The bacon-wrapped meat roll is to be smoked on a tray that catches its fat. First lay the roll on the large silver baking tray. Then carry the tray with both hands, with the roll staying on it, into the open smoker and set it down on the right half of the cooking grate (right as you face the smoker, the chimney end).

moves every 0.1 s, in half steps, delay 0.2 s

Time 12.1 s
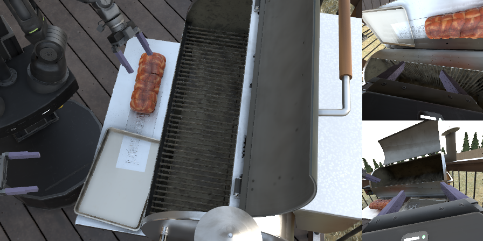C562 R392831375599507511512497401110e289756397 L471834488549573452555516582110e363746513

hold
L501506504500504500500
L502518510502512498500
L503536516501524496500
R500498502 L504552524501536496500
L505568532503546493500
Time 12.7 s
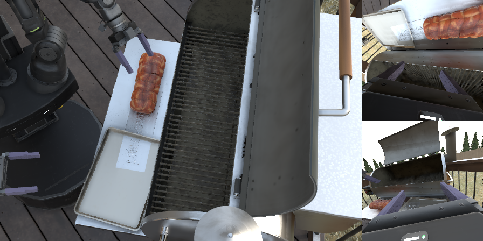C562 R392831375599507511512498401110e289756397 L471837489546573450561515578110e365746515

L506580537503552493500
L506582537503552493500
L504576536505550493500
L504572538505548491500
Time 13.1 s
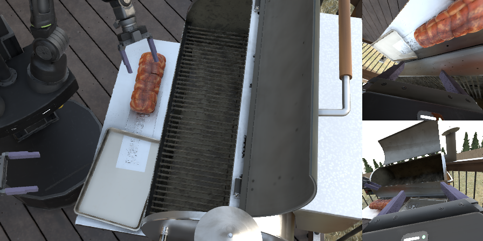C562 R392831376599507511512498401110e289756397 L473853496528572436586511551110e389745524

L505574540505548491500e666556434
L505576540505548493500e639574459
L502574536503548493500e607578486
L501568532503544493500e574570508
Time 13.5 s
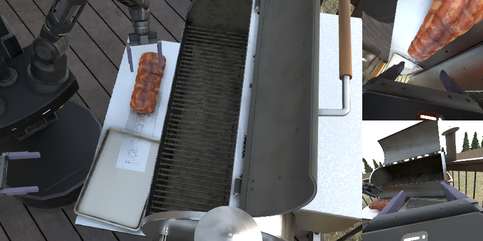C562 R392831375599507511511498401110e289756397 L474869505507573432599504515110e427753513

L498552527503532495500e542548519
L499530516501520496500e519528519
L499514508502510498500e506510509
hold
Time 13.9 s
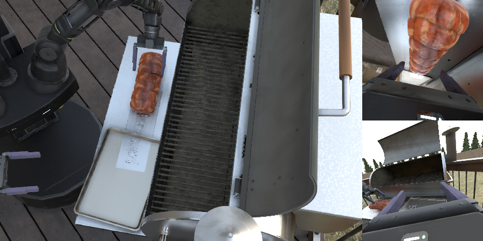C562 R392831376599507511512498401110e289756397 L474882511490574433599501486110e445768513

L498498500
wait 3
L498498500
L498496500
hold
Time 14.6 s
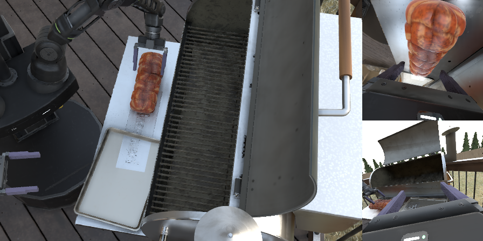C562 R392831375599507511512498401110e289756397 L474884512488574434599500483110e446770515

hold
hold
L498516498
L497532496500498500500e509516515
L497542492
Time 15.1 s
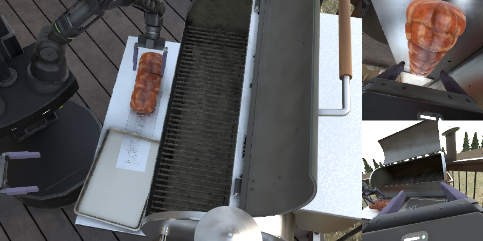C562 R392831375599507511512498401110e289756397 L474883512489574434599500483110e445769515

L496544490
L498546488
L496544488
L498540488
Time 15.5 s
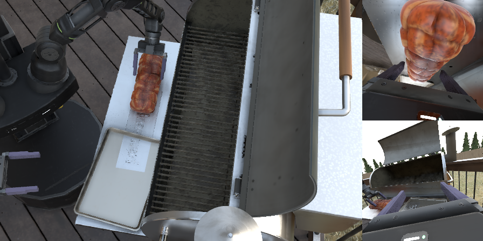C562 R392831376599507511512498401110e289756397 L474892510489574434599500484110e449774517

L500534490
L499518496
L500506498
hold
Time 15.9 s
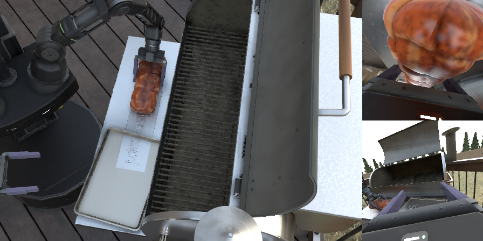C562 R392831375599507511512498401110e289756397 L474901508488574434599501484110e452780517

L498500498500500498490
L498498498498500498490
L500498498498500500490
hold
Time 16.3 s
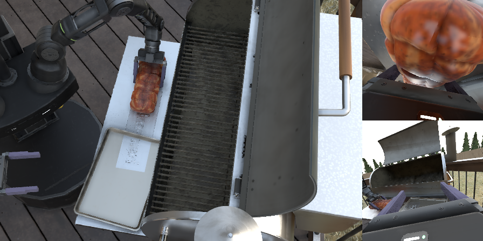C562 R392831375599507511512498401110e289756397 L474902508489575434599500484110e452780517

L500500498498500500490
L500500498498500498490
L498500498500500498490
L498500498500500500490
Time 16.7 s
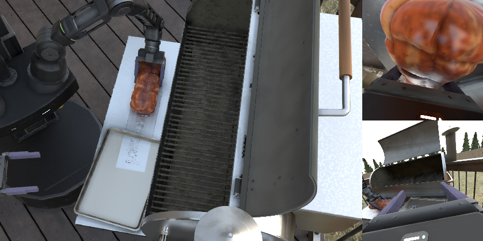C562 R392831375599507511512498401110e289756397 L474902508489574434599501484100e452780517

L500498498498500500490
L500488498498500500490
L500474498500500500490
L500452498500500498490
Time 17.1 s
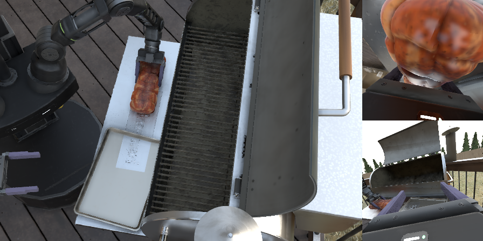C562 R392831375599507511512498401110e289756397 L474902508489575434599500484093e452780517

L498434500498500498490
L498424500498500500490
L499418504498500500490
L499430504498500500490
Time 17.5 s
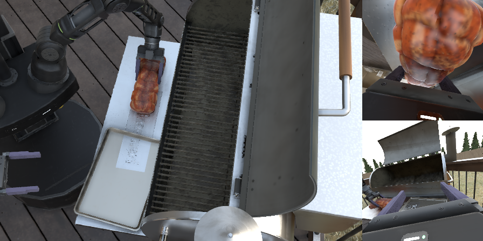C562 R393831376599507511512498401110e289756397 L474895507489575434599500484087e448773516

L499450504498500500490
L498470502
hold
hold
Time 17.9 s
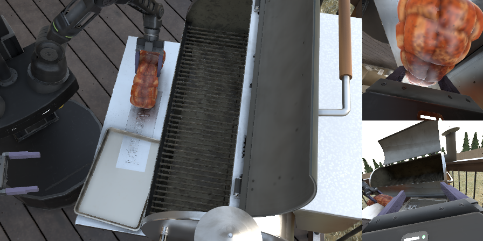C562 R392831375599507511512498401110e289756397 L474882508489575435599500484084e441765515

hold
hold
L498488498
L494480491
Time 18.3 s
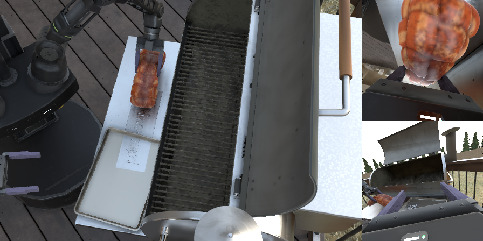C562 R392831376599507511512498401110e289756397 L474880508489575434599500484084e441765515

L491472479
L485462460
L480456442
L475466423498502500500
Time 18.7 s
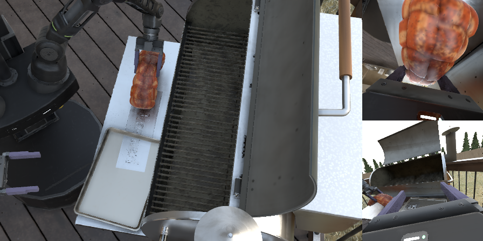C562 R392831376599507511512498401110e289756397 L473879506489575434599500484083e439762514

L471480410498504500500
L470488404496504501500
L470488404498504500500
L470488406
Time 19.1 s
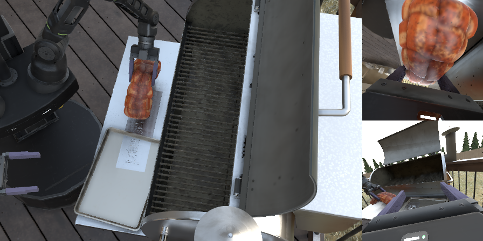C562 R392831375599507511512498401110e289756397 L468874488488575435599500483083e430755512

L470488404498504498500
L470490404
L470488404498502500500
L470488406498504500500
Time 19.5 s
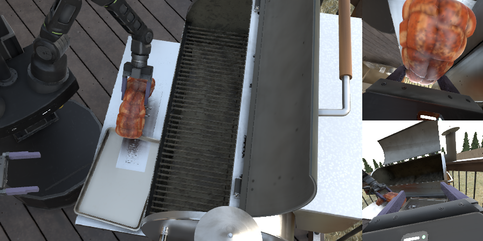C562 R392831375599507511512498401110e289756397 L462874466487575435598500480083e425751510

L470488406
L470490406498502500490
L470488406496504499500
L470488406496504499500
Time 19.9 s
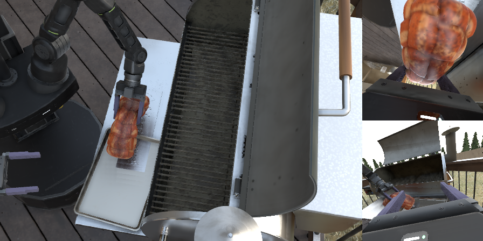C562 R392831375599507511512498401110e289756397 L455874444485575435597500478083e425751507

L470490404498502500500
L472492403498502500490
L475496409498504498490
L479510424498502498490
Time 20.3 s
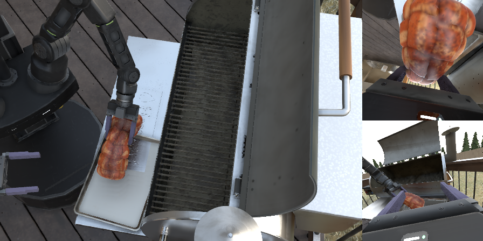C562 R392831375599507511512498401110e289756397 L450874424483575436597501475082e428752499

L484526442
L490542461
L494550477
L497552484
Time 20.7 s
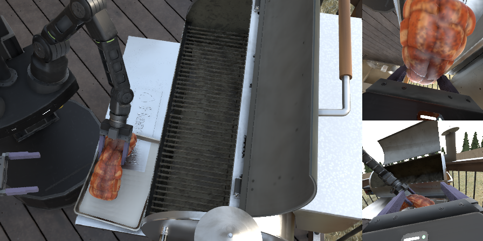C562 R392831375599507511512498401110e289756397 L444879404482575436596501474081e434757488

L498550490496502499500
L500540498
L500536502500500500530
L500522502
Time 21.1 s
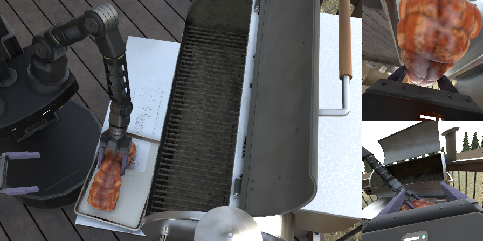C562 R392831375599507511512498401110e289756397 L442892398482574435596500473080e444767481

hold
hold
hold
hold
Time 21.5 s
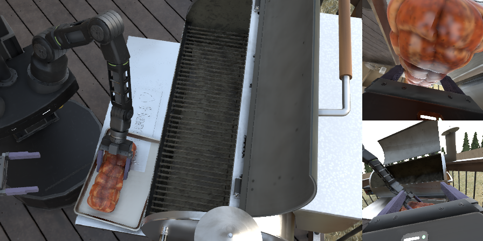C562 R392831375599507511512498401110e289756397 L443897398482574435596500473104e447771479

hold
L498500502
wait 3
R500506502494498503460 L501486504
R502516502487498506460 L501472508
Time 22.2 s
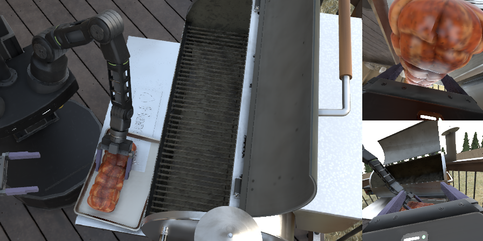C562 R392831375599507511512498401110e289756397 L442897399482574435596500473110e447771479

R502526502479496508460 L500458510
R504538501471494511460 L502444514
R508550501464494516460 L505430517500502498500
R510558500459492519460 L510426525501504494460
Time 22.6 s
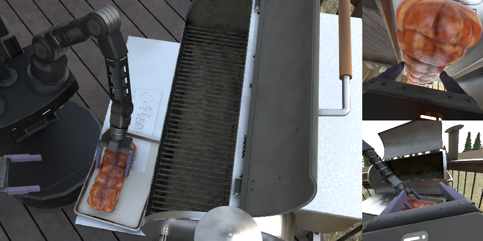C562 R393835376598512513514489402098e289756396 L443892400482574435596500473110e444766482

R508560501455490520460 L521436539501512482460
R508560501455492522460 L535454551501522467460
R510560500455492522465 L549472563503530457500
R508560499455492520500 L558484569504534449460
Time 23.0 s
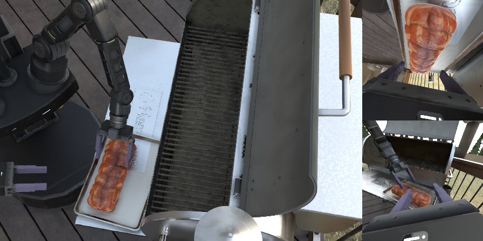C562 R395848375595528513523461411062e291758393 L446877406485576436595493469110e433755491

R508558497455492520500 L560498569503536445460
R508558499455492520500 L562508567503536443460
R508552497459492519500 L558514557504532449460
R506546497464494516500 L551518550502528453460
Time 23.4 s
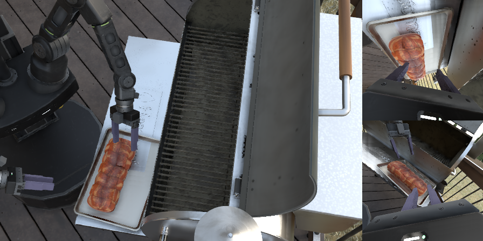C562 R397862375589546505536438431027e294760389 L458873420499580440575461447081e426751500

R506544497466494516500 L546522545503528455464
R506544499466494516500 L543522540503528457500
R506544499466494516500 L543522538503528457500
R508546497466494514500 L543526540502530453500
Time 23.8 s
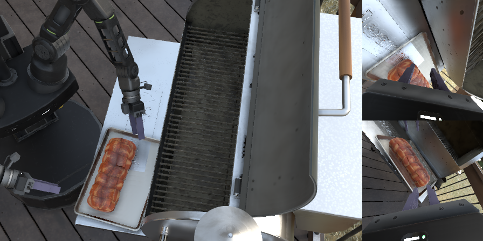C562 R399873374582557495548426453027e300762386 L470877432515578440542440432045e428752504

R509550494466494514500 L545530541502532449500
R513552492472496513500 L542532536502530451500
R517550491481498509500e560532484 L533534527501524459500
R515542493490500504500 L516534512502516475500
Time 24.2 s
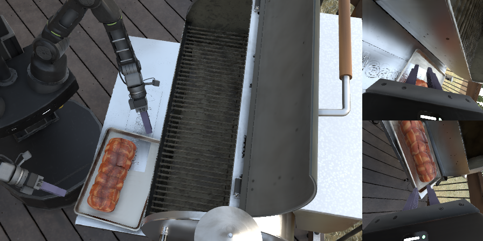C562 R401884373576563484558423475027e314764383 L480883440527572436503433426027e435757504

R513530496496500501500 L504534499502506489500
R508516497 L499522496e522520496
L498506498500500498500
R498498500 L496498501
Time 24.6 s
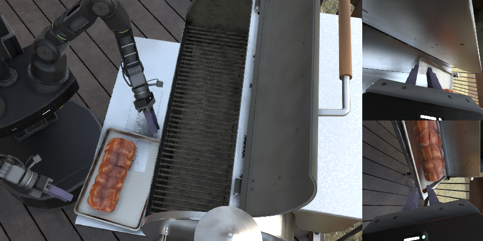C562 R405894372574564479562423483027e325771380 L485892443533567433480436426027e444765501

hold
L498498500
hold
hold
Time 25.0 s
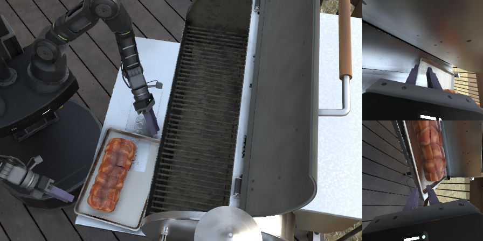C562 R406895371574564479562423483027e326772379 L485893443533566433479436426027e445766502

hold
R498496500
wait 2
R504508499500500500497 L506504497500500500497
R512518496500500500494 L513510492
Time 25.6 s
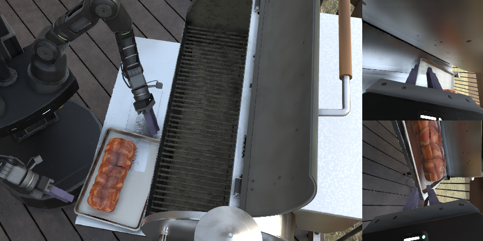C562 R406894371574564479562423483027e325772380 L485893443533566433479436426027e445766502

R515522493500498500500 L520514487
R515520495 L522516486500498500500
R515518495 L518516487500498500497
R513512496 L510516488
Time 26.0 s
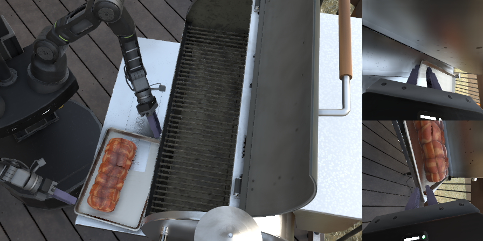C562 R408898370574564480562424483021e328775378 L489895441533566433480436426024e447768500

R506506499 L502514489
R502502500500500500494 L498512490500500498494
R502504500 L496512488
R508508499 L496512490500500500500
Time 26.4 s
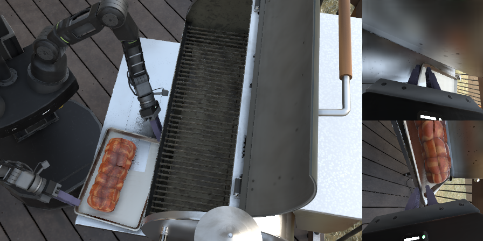C562 R411901369574564480562424484021e331778377 L491899439533566433480436426021e450772498

L497508494
L498502498
hold
R498500500500500500485 L498502498500500500486
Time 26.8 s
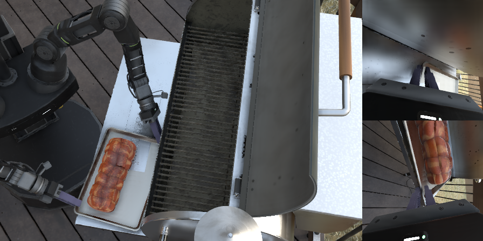C562 R412902369574565480562424484015e333779377 L490901437534566433480436426014e452774496

hold
hold
R500496500
hold
hold
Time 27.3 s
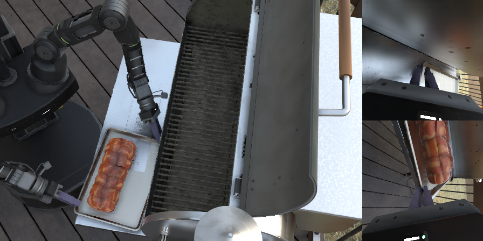C562 R412903369574565480563424483009e333780377 L490901437534566433480436426013e452774496

R502490500 L495494497
R502482500 L495486497
R502470500500498498500 L492472501498498500500
R502456500499496496500 L489458506498496500500
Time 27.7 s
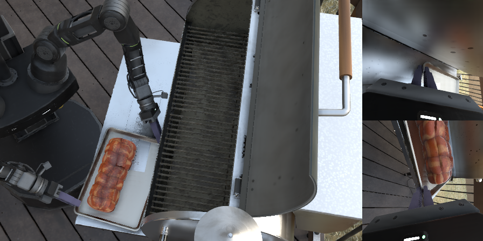C562 R412903369573565480563424483009e332779377 L490902437534566433480436426009e452774496

R500448502497494496500 L487454508498496498500
R502454502e475480508 L489456508498496498500
R504470501497496496500e484492503 L493466505
R502482500e494498501
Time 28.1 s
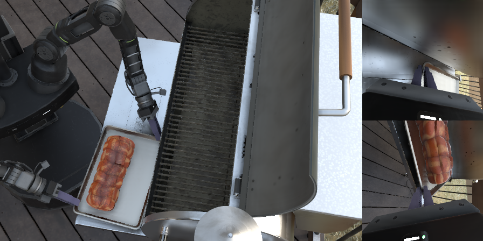C562 R412897369574565482563424484008e329774379 L489896439535567435483436425009e448769498

hold
L498490498
hold
R498484502 L494482499
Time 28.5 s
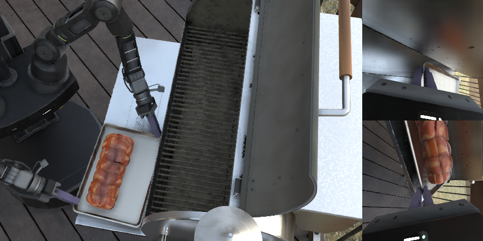C562 R412894369574565483563424485008e327773379 L488894440536568436484437424009e445766499

R494474503500498498500 L490472502498500498500
R491458506 L485458505
R487442508498498498500 L481442507
R485426509498496498500 L477426510498498498500
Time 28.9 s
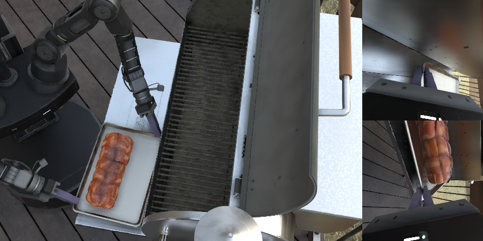C562 R412893369574565483563424485008e325771380 L488892440536568436484437424009e444764500

R485414509 L478416512
R487408508 L481408509
R491406508 L487406508497500496500
R495404507e441466548 L491406506
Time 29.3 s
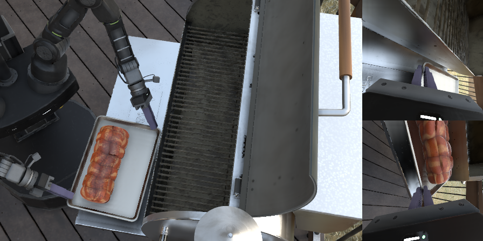C562 R409879370574565484564424486008e316761387 L483878443537568436485436424009e431754505

R499404506e441474546 L496404503
R515410504e460482539 L510410500
R538420500e485494521 L534420498498500498500
R566438495497496496500e520504499 L562440494
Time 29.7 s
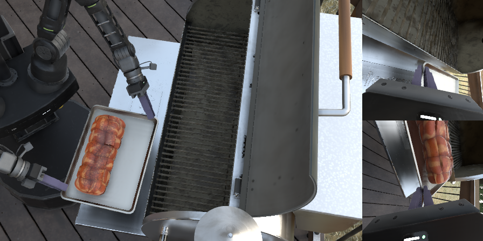C562 R408860372574565484564424486008e303752398 L482859444537567436485436424009e412746513

R590464491e558510480 L584464492
R602482491e579516475 L596482492497498496500
R602488489500496498500e582524478 L596488490
R600488492 L596488490497498496500
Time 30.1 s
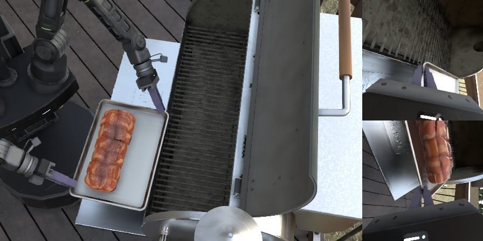C562 R418849370574565485564424487008e307751399 L492849443537568436486436424009e412746513

R600488490 L593488489497498496500
R602488489497496494500 L593488489497498496500
R602488489 L595488488497498496500
R602488489 L595488488497498496500
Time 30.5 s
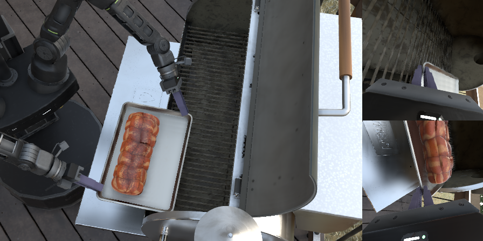C562 R444850367574566486565425487009e325757394 L517849441538568437487436424009e427752507

R602486489499496496500e571562478 L595488488497496496500
R598486490 L593488487
R594486491 L589488487
R584490492 L579492489
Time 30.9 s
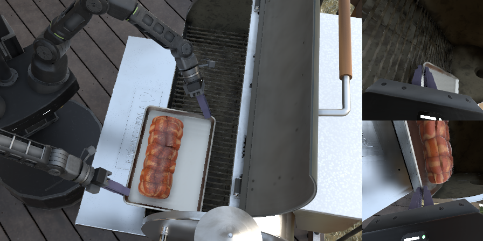C562 R467850364574566487565425488009e341769390 L538850439539568437488436424009e440761500

R570498495499496494500 L567498489
R560504494 L557504491
R554508495 L551510490497498496500
R550512496 L547514490
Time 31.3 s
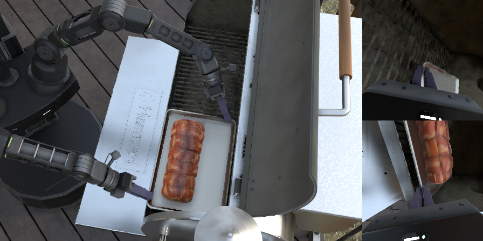C562 R486852361574566488565425489009e355784389 L556852437539568438488436424009e451774494

R546512498 L545514491
R536510500 L537512492
R524508500 L523506492
R512504500 L511502494
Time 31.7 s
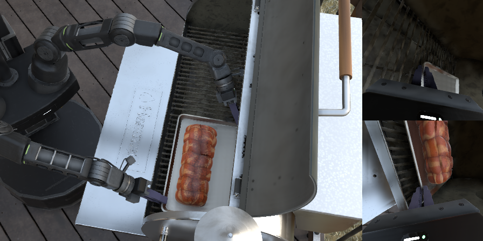C562 R496858359574566488565425489009e365799392 L566857436539568438489437423009e459789490

R502502502 L503502495
R499500504 L498498498
L496498499
R499502504500500500510 L497502496498500500510
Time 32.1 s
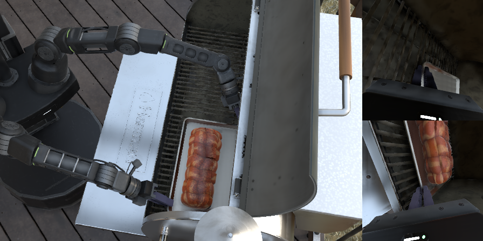C562 R501862358575565488564424490009e370807395 L572862434540567438488436424009e462797488

R499502504500500500509 L497502496498500500508
hold
hold
hold
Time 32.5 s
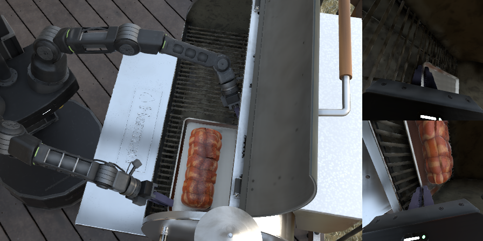C562 R501862358575565487564424490009e371809396 L572862434540566437488436424009e462798489

hold
hold
hold
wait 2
L496496503
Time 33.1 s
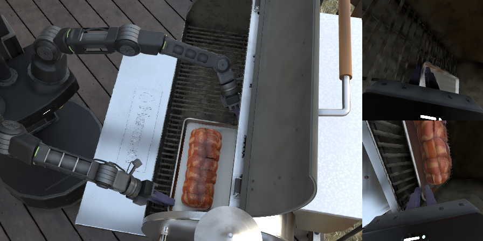C562 R502862358576564487563423490017e371808396 L572862434540566437488435425017e462799488

hold
hold
R491504506502500502505 L497484509500500500505
R487498506 L498474514500500500516
R483492505 L495466519
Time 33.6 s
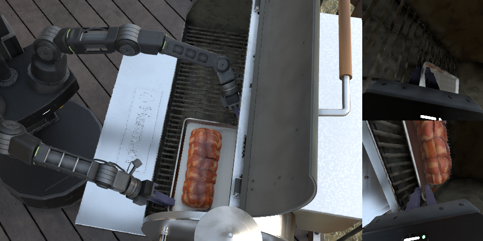C562 R502862358576564487563423490017e371808396 L572862434540566437488435425017e462799488

R480488503500500500512 L491460520500500498540
R480484501 L476448524500500500540
R480482503 L456440530500500500540
R478476504 L428452530500500500540
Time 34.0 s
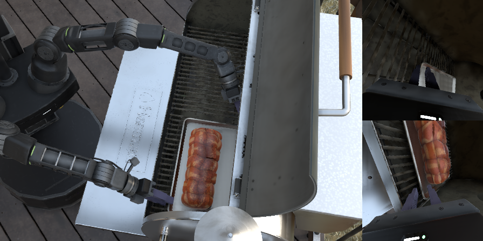C562 R499860359576564487563423490033e368803393 L571855439540566437488435425017e461794491

R474470504500498500540 L405474528500500500540
R464466506500500500540 L395486525502500500540
R457464507500500500540 L391488526502502502540
R451466512500500500540 L393486526500502502540
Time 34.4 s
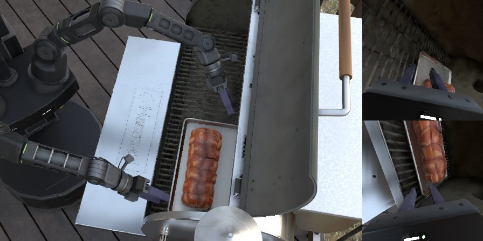C562 R495855360576564488563423490042e363796390 L557847444541566437488435425045e450772498

R446472515500500502540 L395488525500502502540
R442476516500500502540 L395490525500502502538
R439480514500500500532 L395488525
R444482515 L395488525
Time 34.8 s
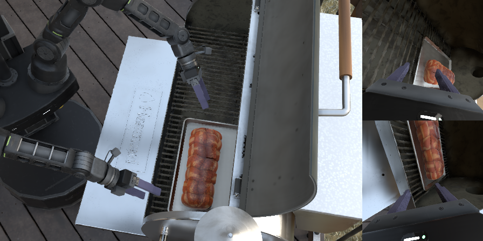C562 R483848363576564487564423490082e353782388 L531844451541566437488436425086e433756506

R448482515 L395488525
R455486511 L401488524
R463488510 L411490523
R473492507 L432494517
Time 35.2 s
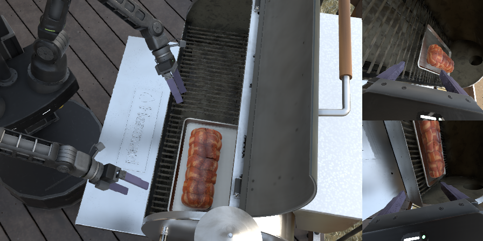C562 R472844366576564487563423490110e343771389 L508841456541566437488436425110e415747512

R483494505 L455494511
L479496506
L492498503
hold
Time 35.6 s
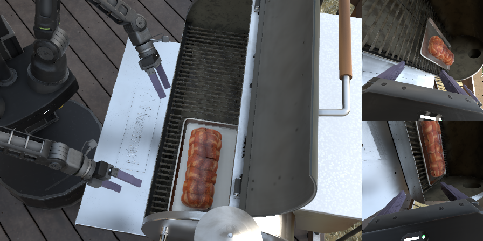C562 R467843367576564487563423490110e338767390 L495840459541566437488436425110e401744516

hold
hold
hold
R496498501
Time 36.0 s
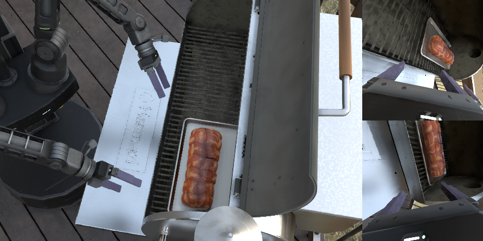C562 R467843367575564487564423490110e338767390 L494840460540566437488435425110e401744516

hold
hold
hold
hold
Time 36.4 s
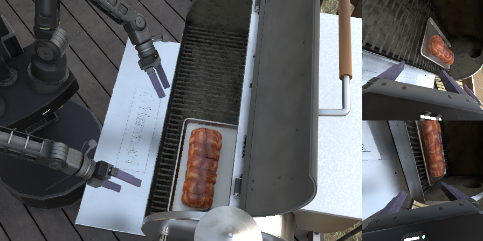C562 R467843367576564487564423490110e338767390 L494840460540566437488435425110e401744516

done
